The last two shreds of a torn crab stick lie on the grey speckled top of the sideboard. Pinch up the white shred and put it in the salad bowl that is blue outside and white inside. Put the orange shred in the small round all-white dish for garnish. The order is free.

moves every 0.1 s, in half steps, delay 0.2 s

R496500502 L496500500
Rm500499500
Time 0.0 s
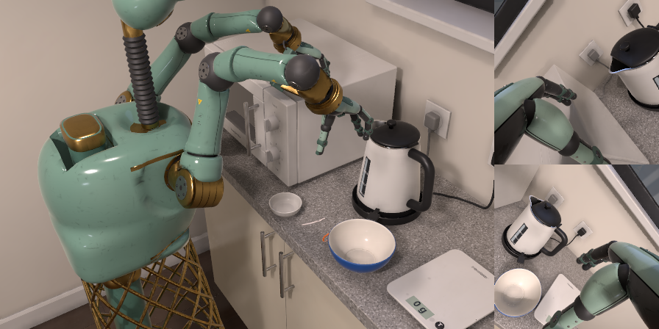C536 R536647465500600500586500551081t513490603i518589604m503590605e478618485 L528657545500600500414500449081t513510603i518411604m503411605e457629555

Ri498500500m500484499
Ri496500500m500463488
Ri496500500m501452468
Ri497500500m502462463
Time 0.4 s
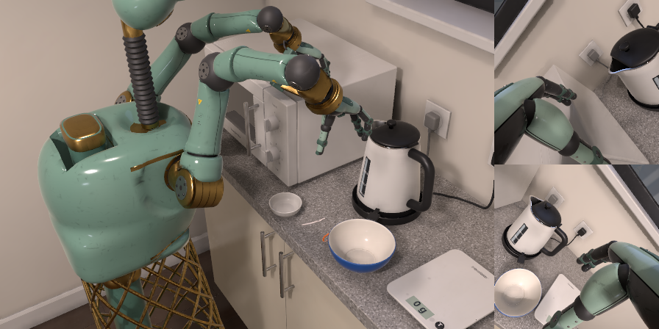C536 R536647465500600500586500551079t513490603i516589604m503574604e478618485 L528657545500600500414500449081t513510603i518411604m503411605e458630555

Rm502482471 L495500502
hold
Rm500498494
Rm500500496
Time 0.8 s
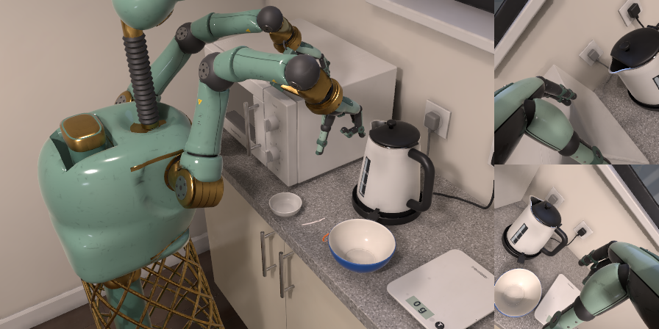C536 R536647465500600500586500551061t513489603i513589604m505537567e478618485 L528657545500600500414500449081t513510603i518411604m503411605e458630555

hold
Re493494488
Rt500502500i500499500e486490482
R493504505500498500500t500508501i499492501
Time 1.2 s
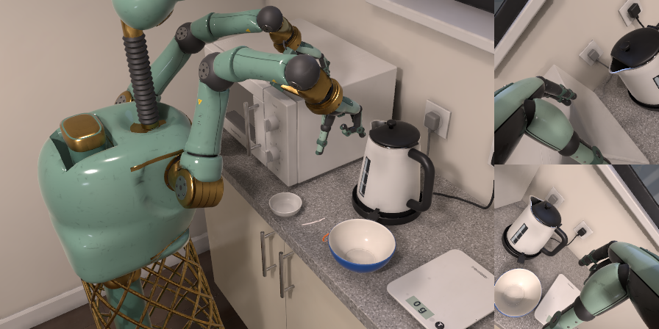C536 R536647465500600500586500551061t513489603i513589604m505537563e477617484 L528657545500600500414500449081t513510603i518411604m503411605e458630555

R494514511500494500500t500511497i499488495
R493528525499488498500t500514491i500485489
R493546538499482498500t500513487i500488487e501510523 L496502502
R490560548500474500500t500511489i501490491e496506515
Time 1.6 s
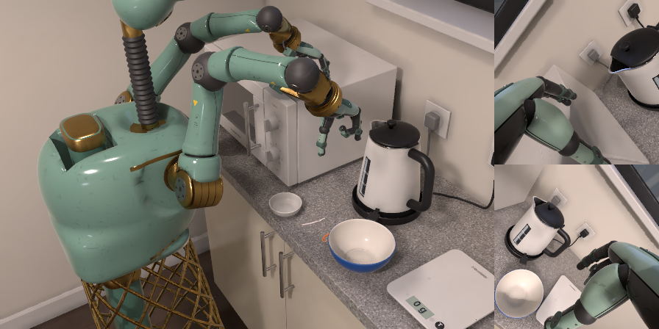C536 R535650468500600500584500555042t513501602i513575601m505537563e475617484 L528657545500600500414500449081t513510603i518411604m503411605e458629555

R489568555500466500500t501511493i501490496e491498500
R487568556500464500500t501510497i501490499
R486566552500464500500t501512499i501488500
R487566551500464500500t500504500i500498499
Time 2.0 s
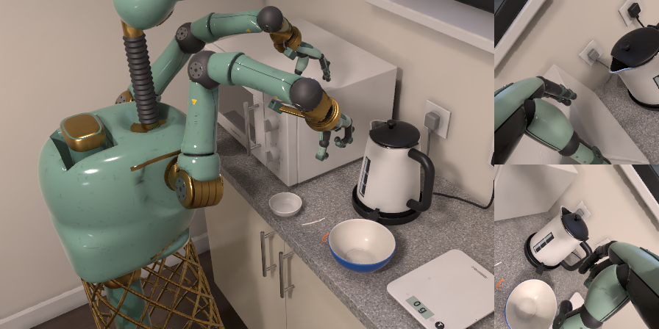C536 R534663478500600500571500571025t514513591i514564592m505537563e473617486 L528657545500600500414500449081t513510603i518411604m503411605e458630555

R489564550500464500500t499496500i500501500
R490562548500462500500t500501500i500497500
R490562546502462499500t500503500i500496500e538512507
R490564546503464501500t501507498i502490496m500500497
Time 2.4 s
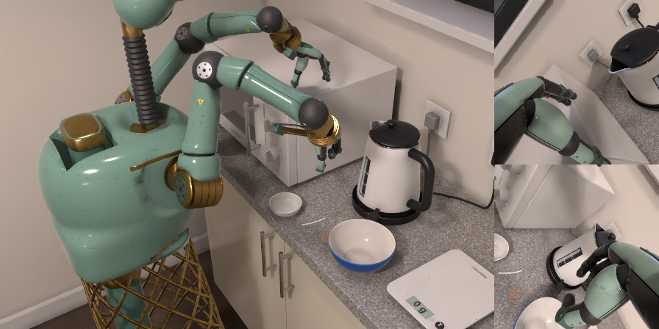C536 R532680490500600499545501589018t513517591i514559592m505537563e476619488 L528657545500600500414500449081t513510603i518411604m503411605e458630555

R490564546500464500500t500502500i500498500m500500499
R490566548500464500500t501503500m500500501e545514493
R490568548500464500500m500500502
R490570546502464499500t500503499i500496499m500500501
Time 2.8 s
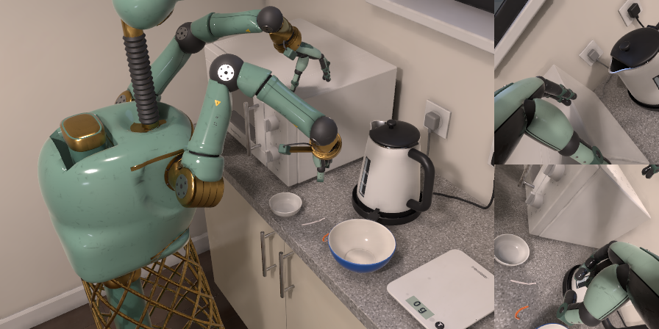C536 R531692499500600499522501598009t514522590i515552590m505537561e483621489 L528657545500600500414500449081t513510603i518411604m503411605e457629555

R490576546501464497500t500498500i500501500
R491576539499468498500t500500501i500501500e551546521
R492570527500474500500t500500501e547548519
R494554516502482499500t500501500e538540512
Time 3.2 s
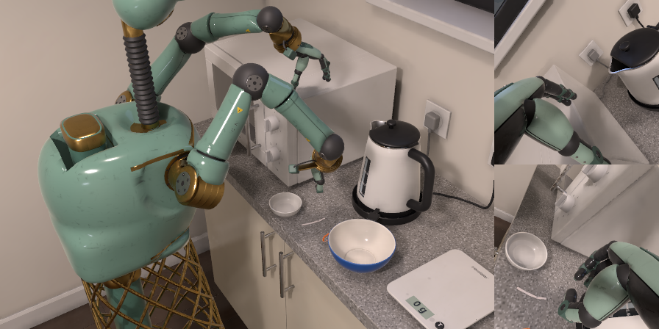C536 R529709509500600500495500600008t514524590i515553591m505537563e493627490 L528657545500600500414500449081t513510603i518411604m503411605e457629555

R495534504502488499500
R496516500
hold
hold
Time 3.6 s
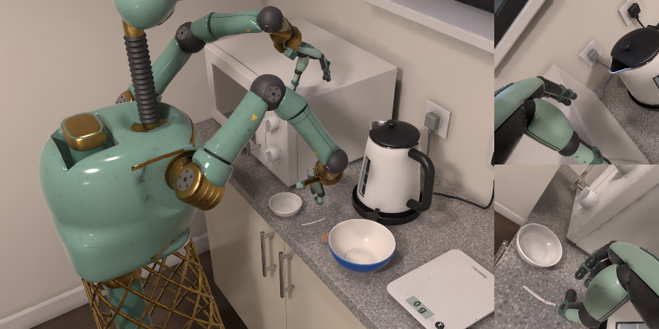C536 R529720512500600500482500598008t514524590i515554591m505537563e501635492 L528657545500600500414500449081t513510603i518411604m503411605e457629555

hold
hold
hold
hold
R496500500
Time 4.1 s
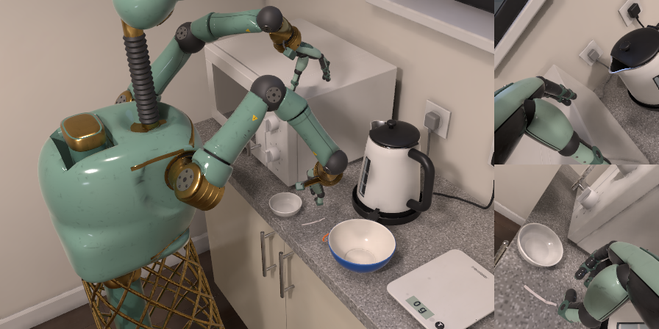C536 R529720512500600500482500598008t514524590i515554591m505537563e501635493 L528657545500600500414500449081t513510603i518411604m503411605e457629555

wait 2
R496506502
R496518502
R498534501
R498550501
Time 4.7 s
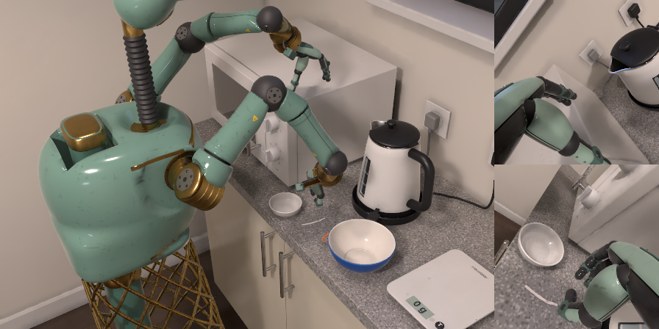C536 R529722512500600500482500598008t514524590i515554591m505537563e502636493 L528657545500600500414500449081t513510603i518411604m503411605e457629555

R499558503
R498560501
R496550502e521544508
R496534502
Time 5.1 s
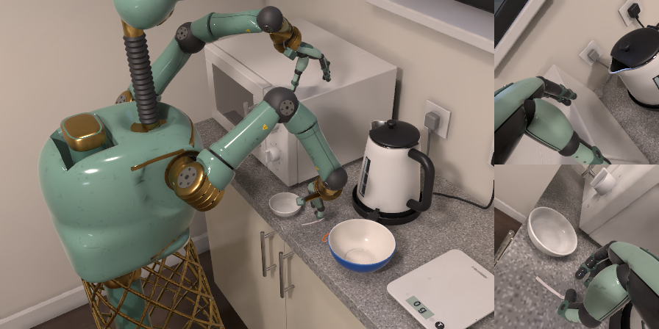C536 R529734513500600500482500598008t514524590i515554591m505537563e509644492 L528657545500600500414500449081t513510603i518411604m503411605e457629555

R496522500
R496516500
R496508500
R497504499
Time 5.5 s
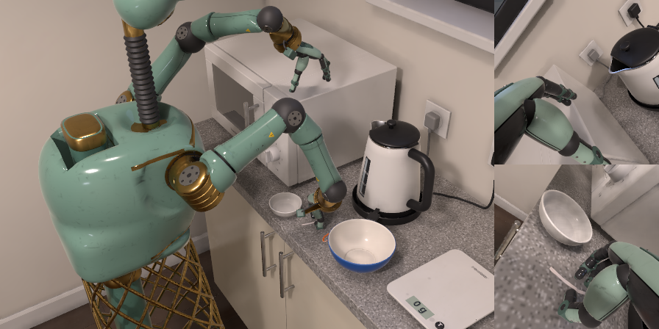C536 R529740513500600500482500598008t514525590i515554591m505537563e511649493 L528657545500600500414500449081t513510603i518411604m503411605e457629555

hold
hold
R496502500t500504500i500496501
hold
hold
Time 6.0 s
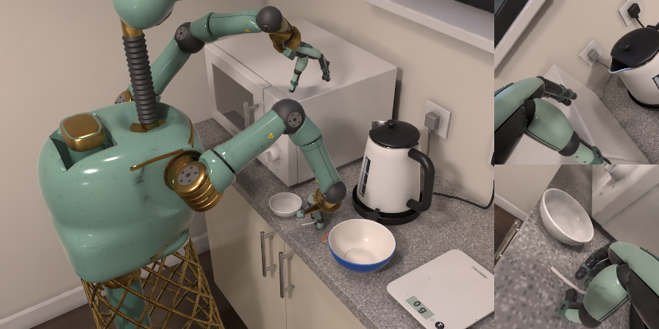C536 R529740513500600500482500598008t514525590i515554591m505537563e511649493 L528657545500600500414500449081t513510603i518411604m503411605e458629555

R495502498i500496501
Rt500502501i500496501
Rt500497501i500496501
Ri500496501 L496500500
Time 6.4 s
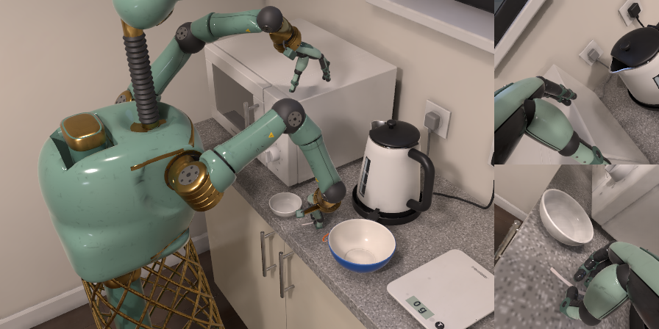C536 R529740513500600500482500598002t514528590i515549591m505537562e511649493 L528657545500600500414500449081t513510603i518411604m503411605e457629555

Ri500496500
Ri500496500
Rt500503499i500499499
Rt501505499i501498499m500500497
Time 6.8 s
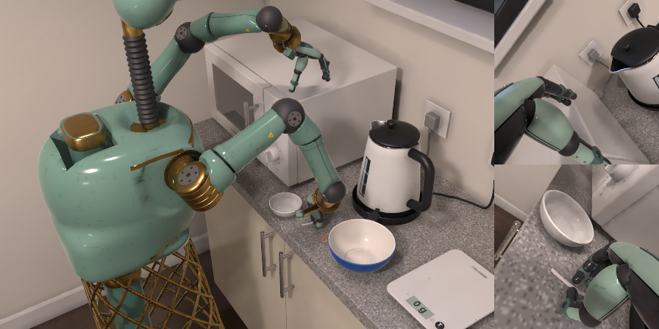C536 R529740513500600500482500598001t514527590i516545591m505537562e511649493 L528657545500600500414500449081t513510603i518411604m503411605e457629555

hold
Ri500499500
Rt500502500i500499500m500500497
R496494500
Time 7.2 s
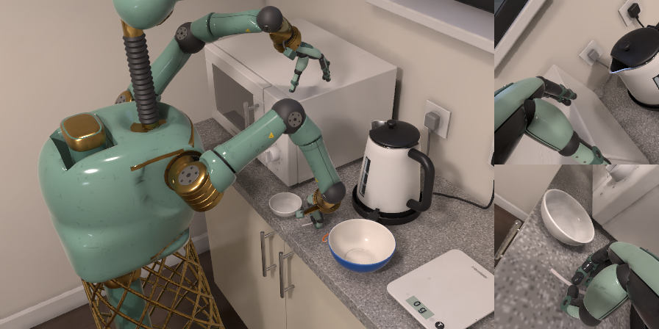C536 R529740513500600500482500598000t515530589i517543590m505537560e511649493 L528657545500600500414500449081t513510603i518411604m503411605e457629555

R496490500t500502499i500499500m500500497
R496486502i500498500m500500497
R496480502t500503499
R496470500
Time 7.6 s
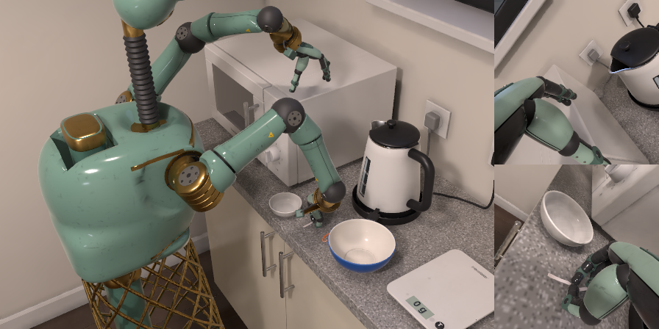C536 R529739513500600500482500598000t515531590i516543590m505537557e510647493 L528657545500600500414500449081t513510603i518411604m503411605e457629555

R496462500i500498499
R496456500i500497499
R497456499t501503499
R498466501
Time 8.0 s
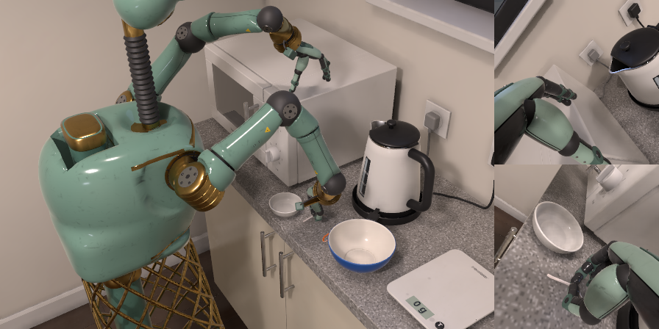C536 R529732513500600500482500598000t514532590i516542591m506537555e507641492 L528657545500600500414500449081t513510603i518411604m503411605e457629555

R498480501e491496508
R496490502i501497498
hold
hold
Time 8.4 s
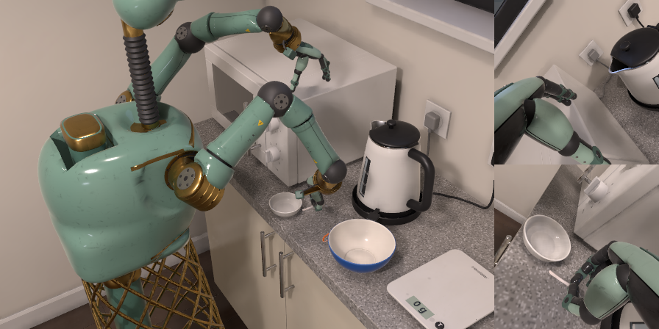C536 R529725513500600500482500598000t515532590i516542591m506537555e504638493 L528657545500600500414500449081t513510603i518411604m503411605e457629555

R497500499
hold
R497492499500502500500
R498484496500506500500
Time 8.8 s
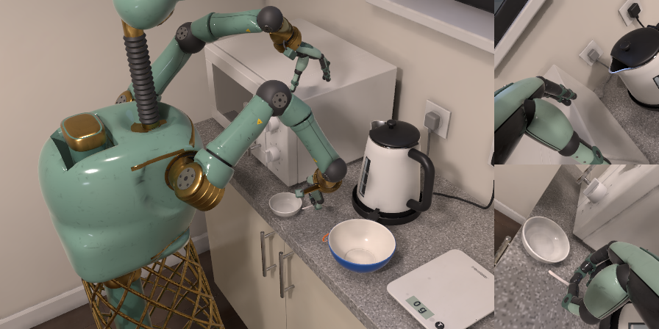C536 R529725513500600500482500598000t515532590i517542591m505537555e504638493 L528657545500600500414500449081t513510603i518411604m503411605e457629555

R502472490500514500500
R507464482500522500500
R514462472499528498500
R521464463500532500500
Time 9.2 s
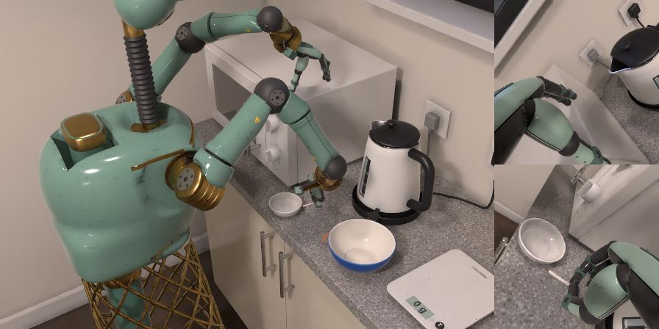C536 R530720511500600500490500599000t515532590i517542591m505537555e501634491 L528657545500600500414500449081t513510603i518411604m503411605e457629555

R525472456500534500500
R526480454500534500500
R526488456500534500500e506498489
R525496456498534501500
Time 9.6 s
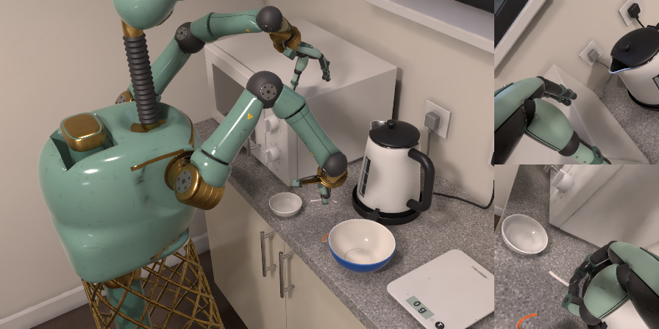C536 R534714504500600500511500599000t515532590i517542591m505537555e500630487 L528657545500600500414500449081t513510603i518411604m503411605e457629555

R525502456497534499500
R525504456499534498500
R525506456500534500500
R525510456500536500500
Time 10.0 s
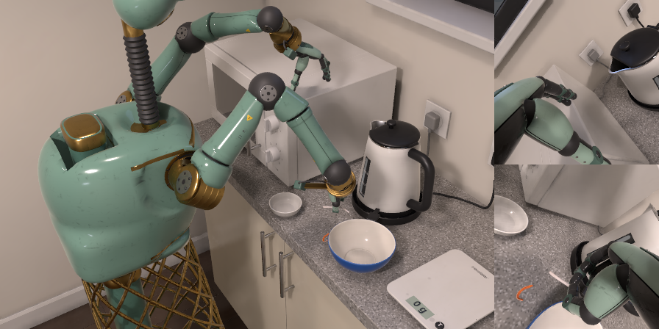C536 R542713492500600500540500592000t514532590i517542591m505537555e502629482 L528657545500600500414500449081t513510603i518411604m503411605e457629555

R525516458499536498500
R524522459497534499500e522520495
R519532463498534501500e525526498
R516542471500534500500e530532493
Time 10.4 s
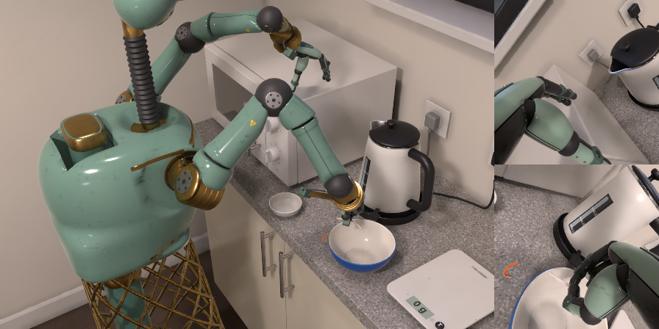C536 R548716483500600501563500578000t514532590i517542591m505537555e505631479 L528657545500600500414500449081t513510603i518411604m503411605e457629555

R511550480499534498500e530536500
R505554487499532498500e527542508
R499552494499524498500
R497544497499516498500
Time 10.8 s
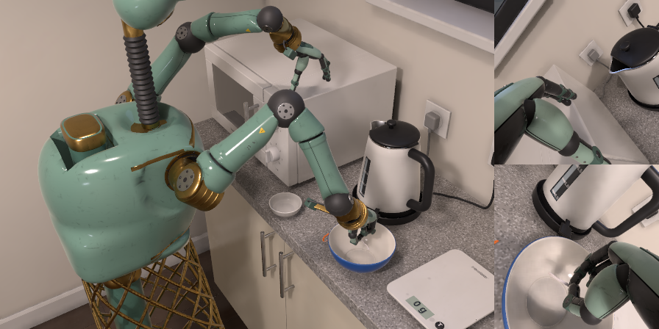C536 R552724477499600501579500562000t514532590i517542591m505537555e510636478 L528657545500600500414500449081t513510603i518411604m503411605e457629555

R497532499
R498522501
R496510502500500500500
hold
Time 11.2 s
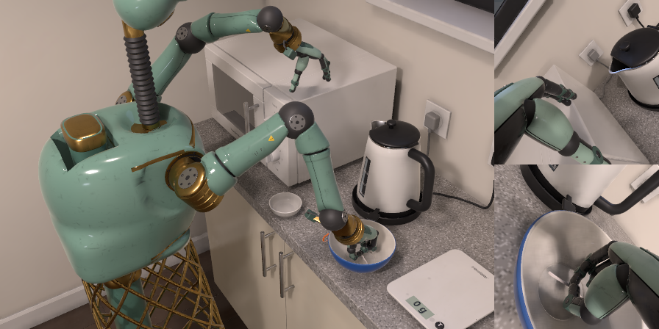C536 R552735476500600500586500551000t514532590i517542591m505537555e514645480 L528657545500600500414500449081t513510603i518411604m503411605e457629555

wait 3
Rm500501500
Rt501501499i499501499m500500501
Rt501496500i498507500m500500505
Rt501493501i498512501
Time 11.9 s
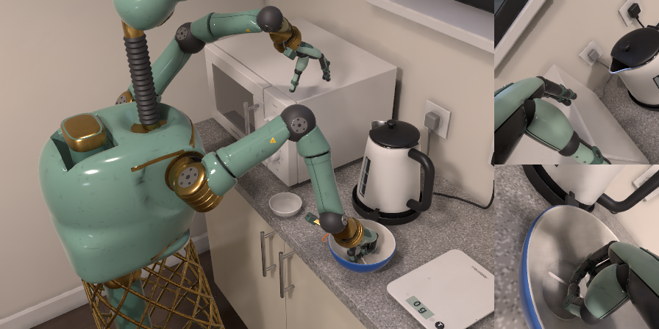C536 R552736476500600500586500551000t514532590i517542591m505537555e515645480 L528657545500600500414500449081t513510603i518411604m503411605e457630555

Rt500492501m500501504
Rt500495501m500500502
Rm500500502
Rm500499502
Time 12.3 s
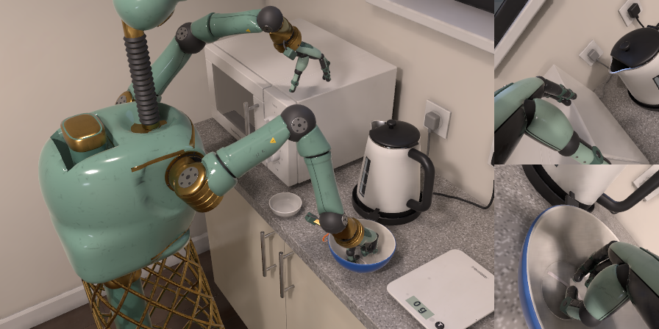C536 R552736476500600500586500551006t514526590i515553592m506537560e515645480 L528657545500600500414500449081t513510603i518411604m503411605e457630555

hold
hold
Re501510513
Re500524535
Re496536552
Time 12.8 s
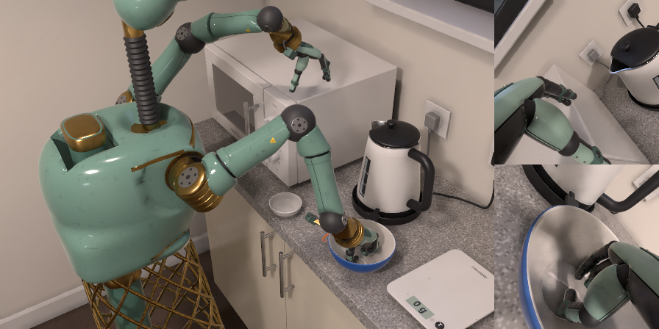C536 R552736476500600500586500551008t514525591i515554592m506536562e514645481 L528657545500600500414500449081t513510603i518411604m503411605e457629555

Re495544553
Re492542547
R498498501499502498500
R497496499497506499500
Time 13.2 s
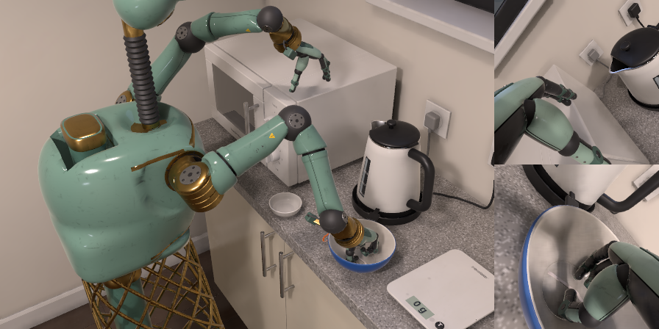C536 R552736476500600500586500551008t514525591i515554592m506536562e513653492 L528657545500600500414500449081t513510603i518411604m503411605e457629555

R496492500496514500500
R497488503494518501500
R498486505491524500500
R499484507490530498500
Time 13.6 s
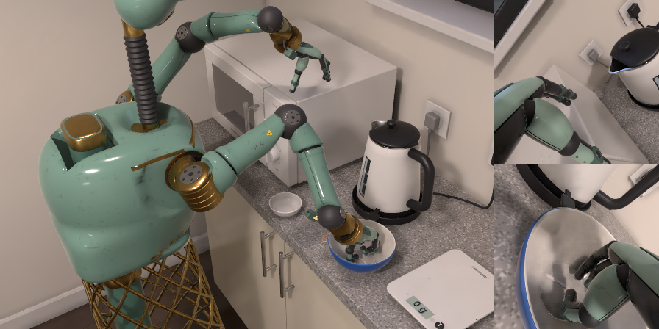C536 R552734476500600497590502543008t514525591i515554592m506536562e510652496 L528657545500600500414500449081t513510603i518411604m503411605e457629555

R500486509490532498500e474480520
R500486509488532499500e476474510
R499486507489532500500
R499486507489532500500
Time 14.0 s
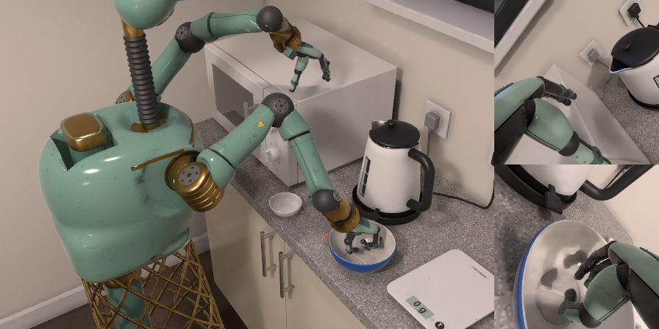C536 R553731478499599490598503520008t514525591i515554592m506536562e504647501 L528657545500600500414500449081t513510603i518411604m503411605e457629555

R500488509488532499500
R500490511488532499500
R500488511489532500500
R500488511489532500500
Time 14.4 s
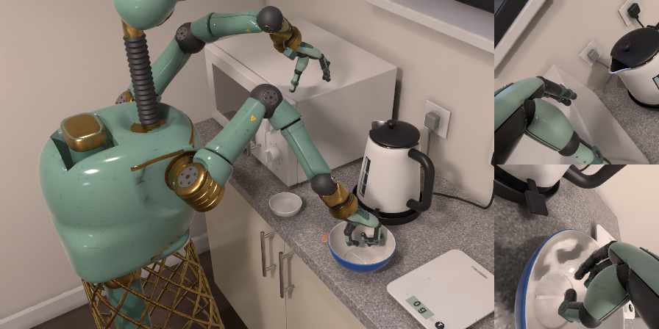C536 R553728479496598482600503495008t514525591i515554592m506536562e499644504 L528657545500600500414500449081t513510603i518411604m503411605e457629555

R500488511490534498500
R499486513490532498500
R500480520489528500500e513490479
R499474527491524500500e516488476
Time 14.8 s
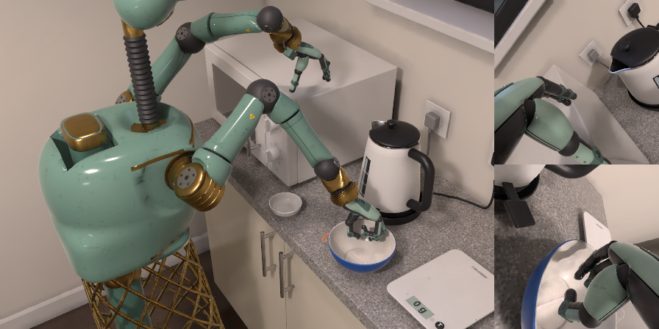C536 R554726482491597476595501470008t514525591i515554592m506536562e498641502 L528657545500600500414500449081t513510603i518411604m503411605e457629555

R488468542496516500500e505484482
R473466558e493482490
R450478561e486484497
R433496557e485490505
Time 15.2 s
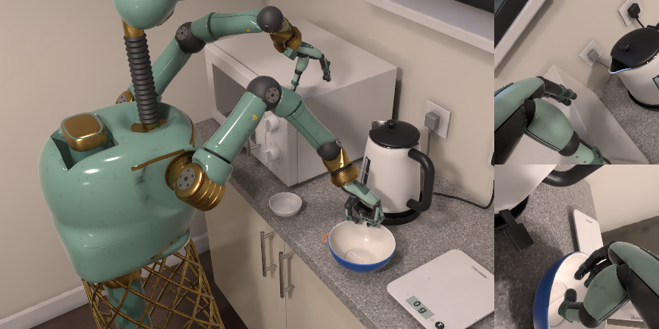C536 R553720489488596474591500458008t514525591i515554592m506536562e499638499 L528657545500600500414500449081t513510603i518411604m503411605e457629555

R431510547e492498506
R441516535e498504505
R458514523e503506503
R473510512e507506501
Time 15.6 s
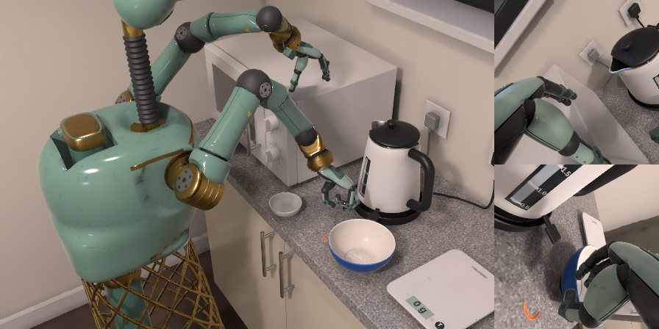C536 R538720502489596473591499458008t514525591i515554592m506536562e494635500 L527657545500600500414500449081t513510603i518411604m503411605e457629555

R485506505e507506501
R494502501500500500500e507506501
hold
hold
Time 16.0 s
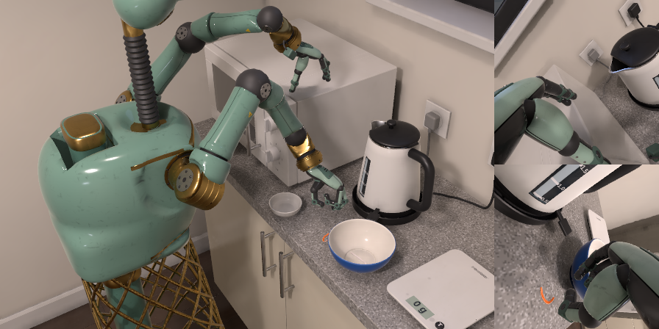C536 R535721504488596473591499458008t514525591i515554592m506536562e494635500 L528657545500600500414500449081t513510603i518411604m503411605e457629555

R494506496500498500500
R494516492500496500500e513512499
R492530486500490500500e520518500
R489544481500488500500e521524504
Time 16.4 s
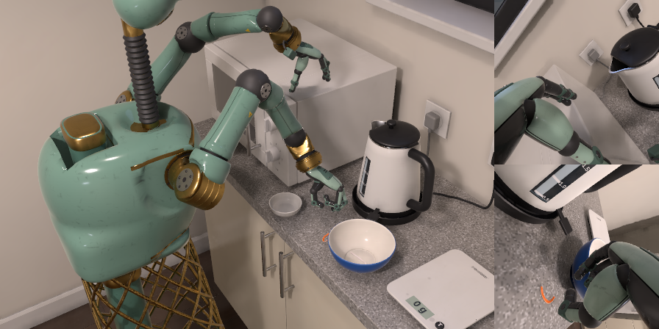C536 R535723503489596473592500460008t514525591i515554592m506536562e494636500 L528657545500600500414500449081t513510603i518411604m503411605e457629555

R489552479500490500500e527532506
R489554479e533538501
R490544482500498500500e533536496
R495532489e528530494
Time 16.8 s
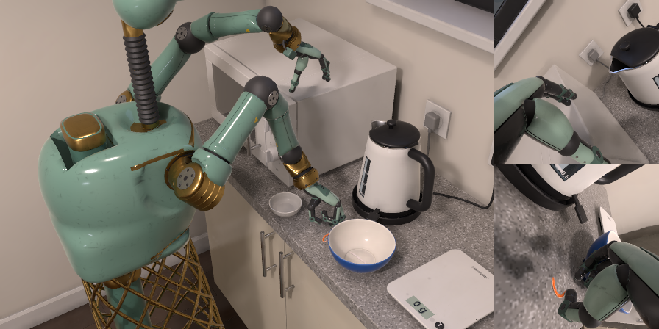C536 R533734498490596472594500466008t514525591i515554592m506536562e499641501 L528657545500600500414500449081t513510603i518411604m503411605e457629555

R496524495e519524498
R495516498
R496508500
hold
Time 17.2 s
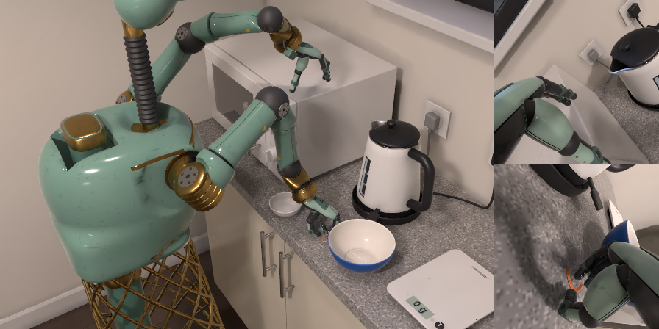C536 R533739497491596472594500467008t514525591i515554591m506536562e503646501 L528657545500600500414500449081t513510603i518411604m503411605e457629555

hold
hold
R498504501t500504500i500496500
R499502503
Ri500496500
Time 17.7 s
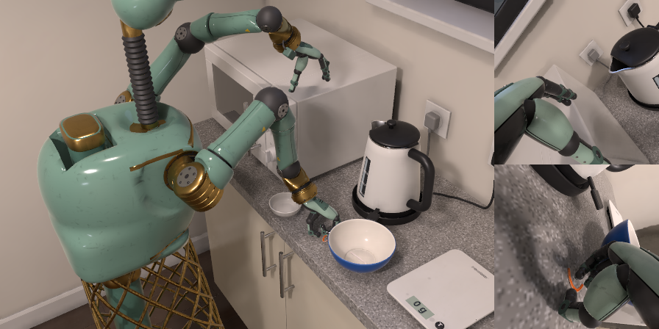C536 R533739497491596472594499467008t514525590i515554591m506536562e503646501 L528657545500600500414500449081t513510603i518411604m503411605e458630555

R496502502i500496501
Ri500496501
Rt500497500
Ri500496501
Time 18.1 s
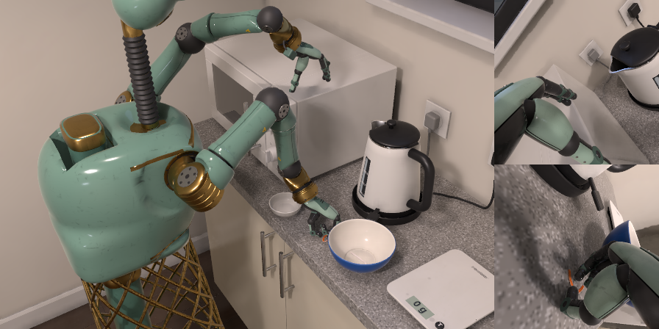C536 R533739497491596472594500467002t514529590i515550591m506536562e503646501 L528657545500600500414500449081t513510603i518411604m503411605e458630555

Rt500496500i500496501
Ri500496501
Ri500496500
Rt501503500i500499500
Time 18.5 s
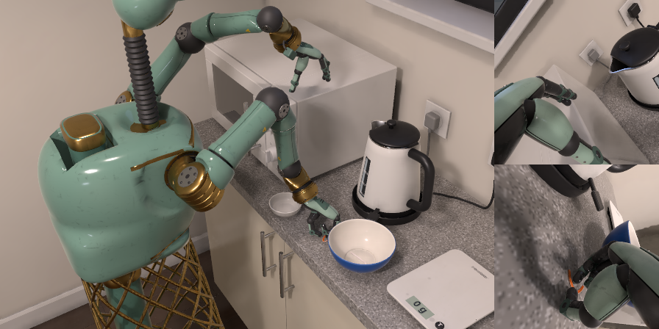C536 R533739497491596472594500467002t514526590i516546591m506536562e503646501 L528657545500600500414500449081t513510603i518411604m503411605e457629555

Rt501505499i500499499m500500498
Rm500500497
Rt500504499i500498499
R497496499m500500497
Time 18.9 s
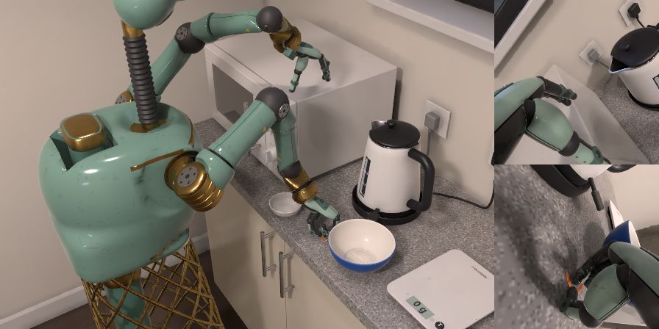C536 R533740497490596472594500467000t515528590i516543590m506536561e503646501 L528657545500600500414500449081t513510603i518411604m503411605e457629555

R496490500t500502500m500500497
R496484502i500499501
R497480503
R499470507m500501499
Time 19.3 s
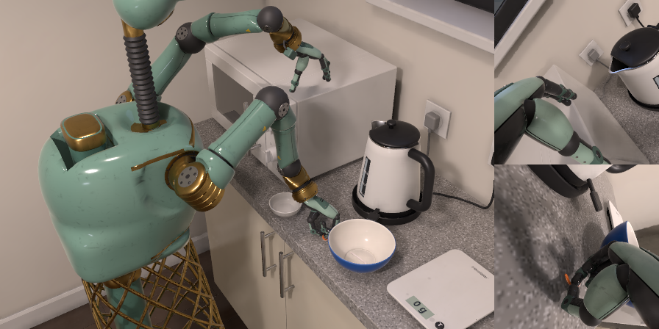C536 R533738498490596472594500467000t515531589i516542590m506536557e503644500 L528657545500600500414500449081t513510603i518411604m503411605e457629555

R501462513t500502500i500498500
R503456516
R503456516i500498499m500500501
R503466512t500503500
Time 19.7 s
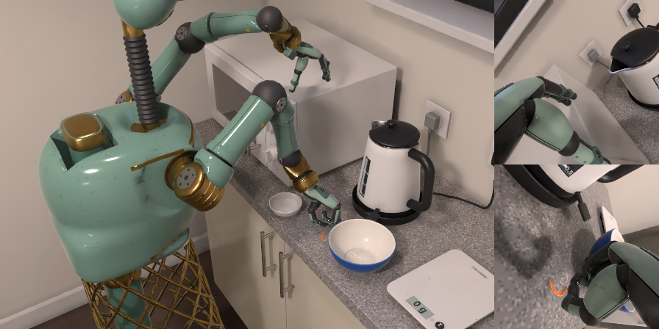C536 R534730500490596472594500467000t515531590i516541591m506537556e501639497 L528657545500600500414500449081t513510603i518411604m503411605e457629555

R500482504t501503499m499500500
Rt501503499i501498499m500500499
Rt500502499i500498499
hold
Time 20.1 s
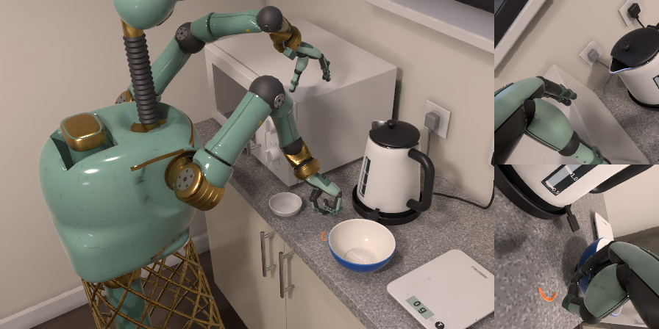C536 R534725502490596472594500467000t515532590i517541591m505537556e500636495 L528657545500600500414500449081t513510603i518411604m503411605e457629555

R495504498502498499500t500500499i500502500m500500501
R492512497504494498500t500496500i499508500m500500502
R489520494507490497500t500492501i498512500m500498504
R487528490510486498500t500493501m500500505
R490534487512484497500i499507500
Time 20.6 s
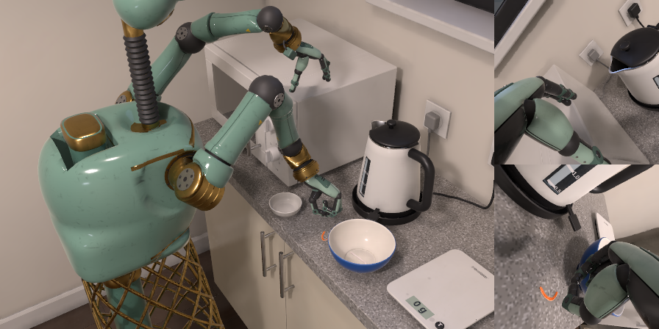C536 R534727501492596474595500470000t515531590i516546591m506537557e500636496 L528657545500600500414500449081t513510603i518411604m503411605e457629555

R492538486512482497500m499501503e514520507
R491536489510486498500i500501500e526526495
R495530493506494499500e527526492
R497524497502498499500
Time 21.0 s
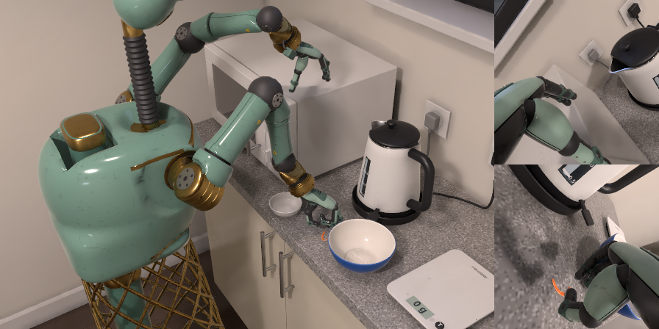C536 R532735499496598481598500482008t514525591i515554591m505537562e502640497 L528657545500600500414500449081t513510603i518411604m503411605e457629555

R497518497
hold
R496502500
hold
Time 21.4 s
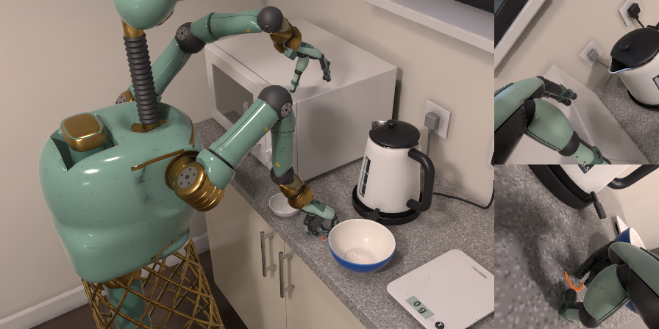C536 R532740498497598483599500483008t514525590i515554591m505537562e504643497 L528657545500600500414500449081t513510603i518411604m503411605e457629555

R497502499i500500501
Rt500503500i500497501
R498502501t500505500i500496501
Ri500496501
R496502502i500495500
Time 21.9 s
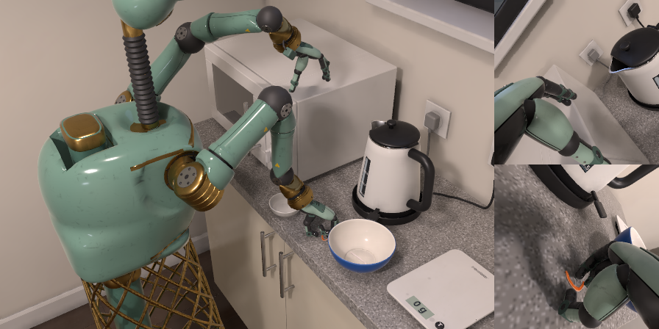C536 R532740498497598483599500483007t514526590i515553591m505537562e505643497 L528657545500600500414500449081t513510603i518411604m503411605e458629555

Ri500495500
Rt500501500
Rt500502500i500496501
Rt500503500i500496501
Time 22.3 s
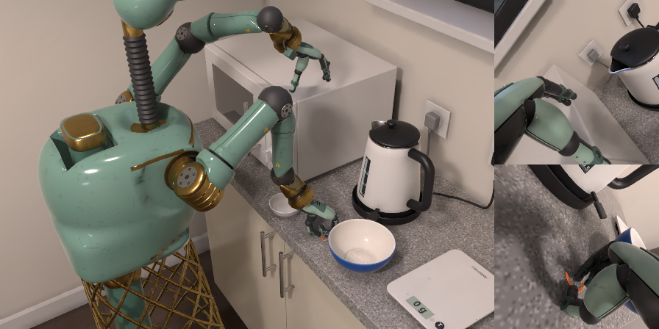C536 R532740498497598483599500483000t514530590i515548591m505537562e504643497 L528657545500600500414500449081t513510603i518411604m503411605e457629555

R496502500t500503500i500496500
Rt500504500i500496500
Rt500504500i500496500
Rt500504500
Rt500504500i500496500
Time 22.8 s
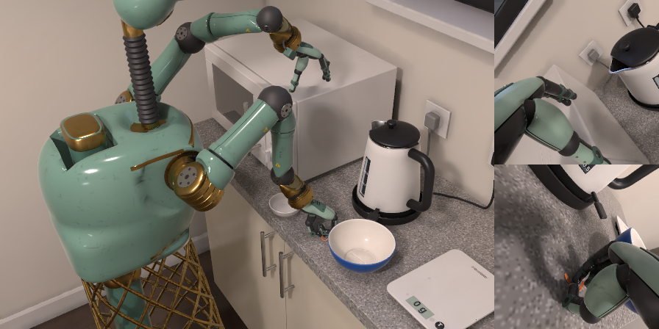C536 R532740498497599483599500483000t514533590i516544591m505537562e504643497 L528657545500600500414500449081t513510603i518411604m503411605e457629555

Rt501505500i501496499
Rt501502499i501498499
R496500500t501505497i501495497m500500498
R497494499m501500497
R497488499
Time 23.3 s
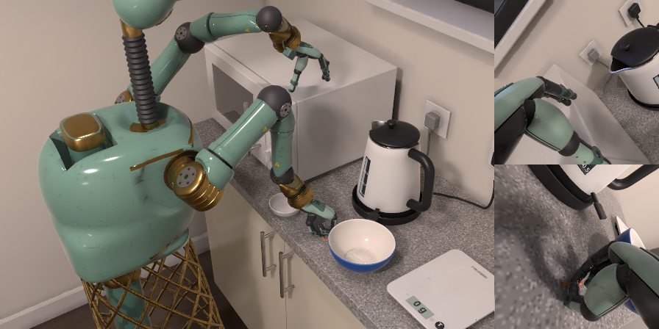C536 R532739499497599483599500483000t514535592i516544592m505537562e504643497 L527657545500600500414500449081t513510603i518411604m503411605e458630555

R496482500i501496498m500500497
R495472504t501503498m500500497
R497462508
R498456510
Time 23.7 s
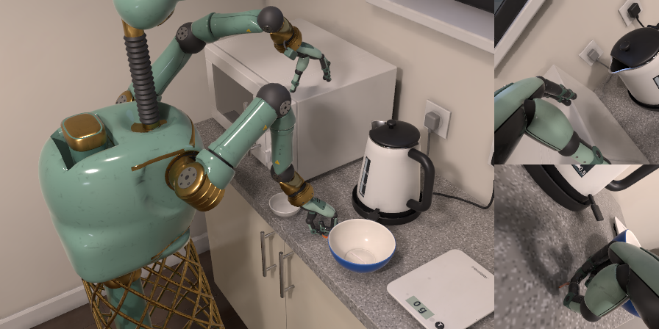C536 R532736499497598483599500483000t514534591i516543592m505537559e502639496 L528657545500600500414500449081t513510603i518411604m503411605e457629555

R500456509i500497498
R499466507
R498478505
R498490501
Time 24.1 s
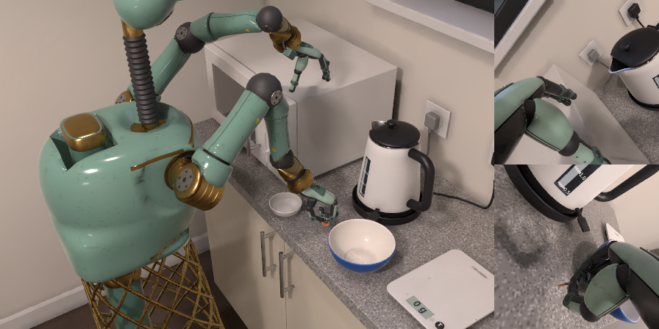C536 R532728501497598483599500483000t515534592i516543592m505537557e499634494 L528657545500600500414500449081t513510603i518411604m503411605e457629555

R498496501
hold
hold
R496492500502498499500
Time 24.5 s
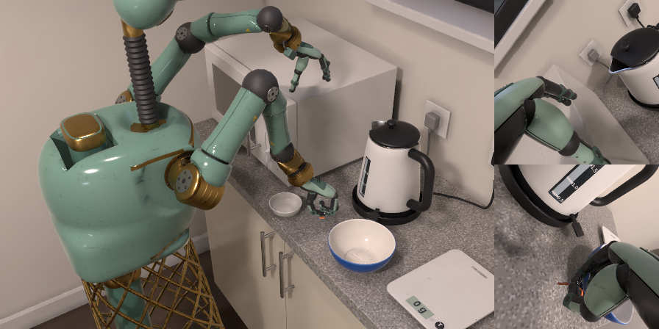C536 R532725501497598483599500483000t514534591i516543592m506537557e497631493 L528657545500600500414500449081t513510603i518411604m503411605e457629555

R491482504503494501500
R480472515504490500500
R469468529507486501500
R454474544510478502500
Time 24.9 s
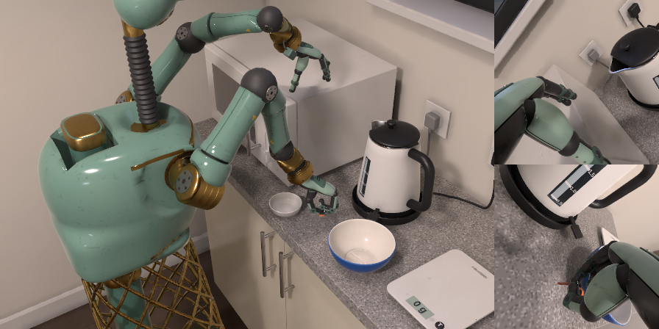C536 R531722502497599484599501486000t514534591i516543592m506537557e495628490 L528657545500600500414500449081t513510603i518411604m503411605e457629555

R443488555514472503500
R441508559514470503500
R444526557514472503500t500504498
R450542550514472503500
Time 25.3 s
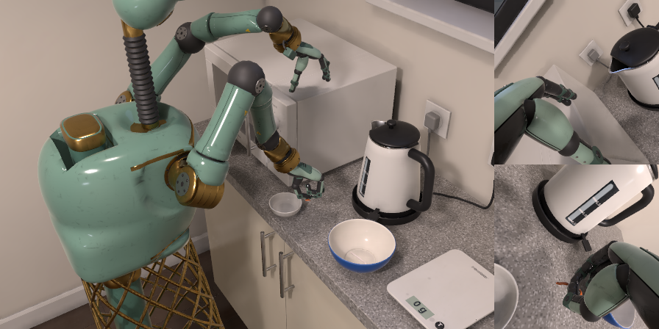C536 R521718513498600492600502504000t515534591i516543592m506537557e490625491 L528657545500600500414500449081t513510603i518411604m503411605e457629555

R457552541512474503500i501496498
R470552526510482502500t501505497m500500499
R486546513507490501500t500505497
R493534503m500501498
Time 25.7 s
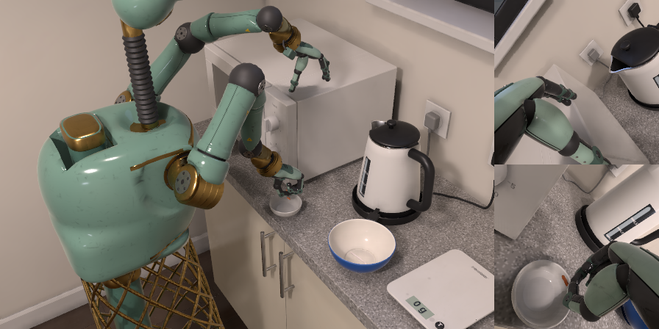C536 R512727523498600501597502524000t515534591i516543592m506537557e494633499 L528657545500600500414500449081t513510603i518411604m503411605e458630555

R497522499t500504497i500497498m500500499e525526502
R497510499t500504498m500500501
hold
R497500499
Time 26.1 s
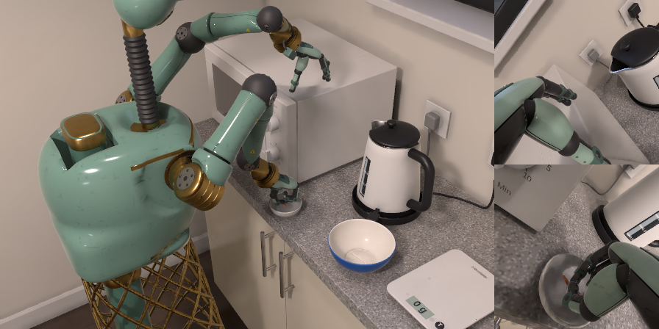C536 R511734524497600503596502527000t515534591i516543592m506537555e498638500 L528657545500600500414500449081t513510603i518411604m503411605e457629555

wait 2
Rt500501498i500500499m500500502
Rt500497499i500505500
Rt500494499i499508500
Rt500493500m500500502
Rt500495500m500500504
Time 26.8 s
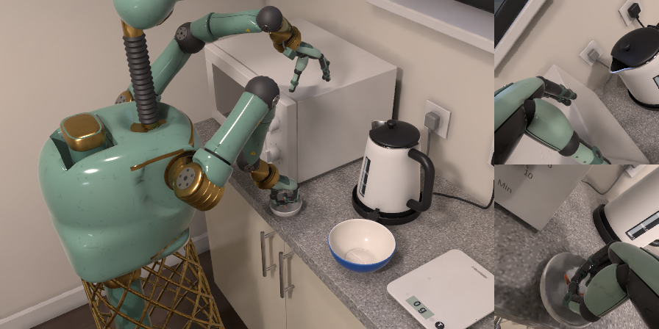C536 R511734524497600503596502527000t515534591i516544591m506537558e498639500 L528657545500600500414500449081t513510603i518411604m503411605e457629555

Rm500500502
Ri500501500m500500502
Rm500500501
hold
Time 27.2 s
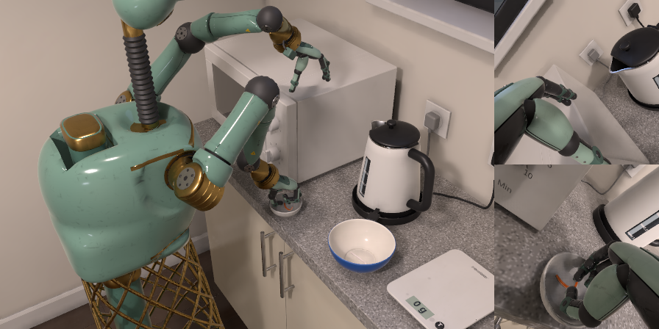C536 R511734524497600503596502527004t515527590i515551592m506536562e498639500 L528657545500600500414500449081t513510603i518411604m503411605e457629555

hold
R497490499t499496500i499504500
R497478499t499491501i499509500
R497460499
R498442496
R499424492t500498500
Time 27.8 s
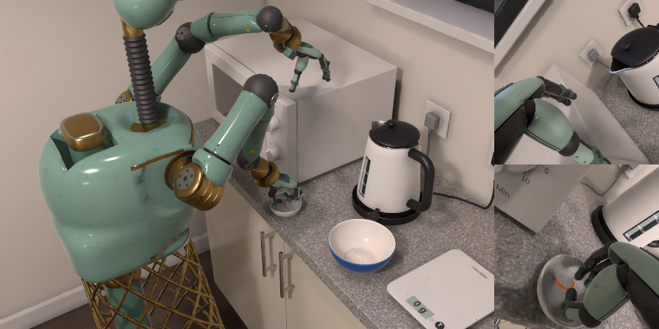C536 R511731524497600503596502527012t514522591i514557592m506536562e496634498 L528657545500600500414500449081t513510603i518411604m503411605e457629555

R500416485t500499499
R498426475
R495444469e477466438
R496464476e499482448
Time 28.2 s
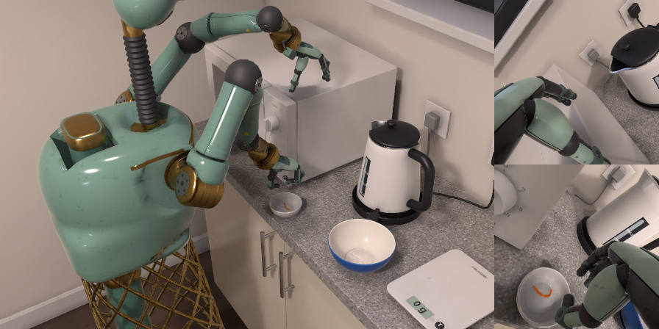C536 R511714522497600503596502527017t514518591i514560592m506536562e485620485 L528657545500600500414500449081t513510603i518411604m503411605e457629555

R497480484e505492467
R499492492
R497498497500500500500
R496500500
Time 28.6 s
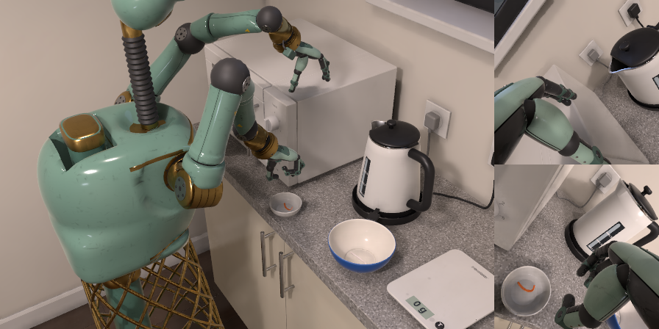C536 R511707517497600503596502527018t514518590i514560592m506536562e485618477 L528657545500600500414500449081t513510603i518411604m503411605e458630555

hold
hold
hold
hold
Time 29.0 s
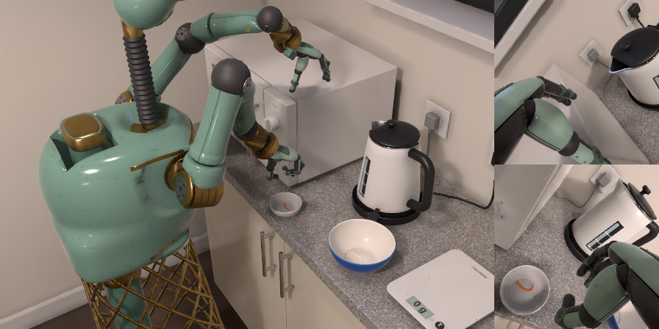C536 R511706517497600503596502527018t514518590i514560592m506536562e485618476 L528657545500600500414500449081t513510603i518411604m503411605e458630555

hold
hold
hold
hold
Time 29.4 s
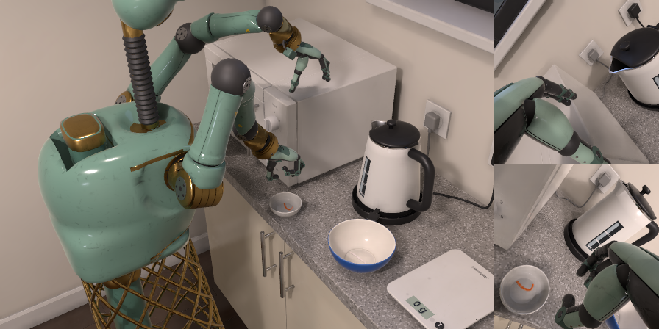C536 R511707517497600503596502527018t514518590i514560592m506536562e485618477 L528657545500600500414500449081t513510603i518411604m503411605e458630555

hold
hold
hold
hold
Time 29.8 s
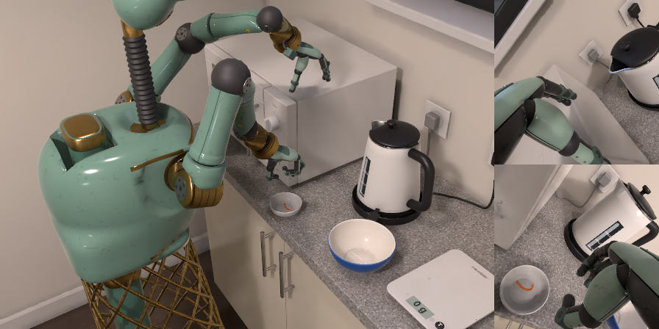C536 R511707517497600503596502527018t514518590i514560592m506536562e485618477 L528657545500600500414500449081t513510603i518411604m503411605e458630555

done
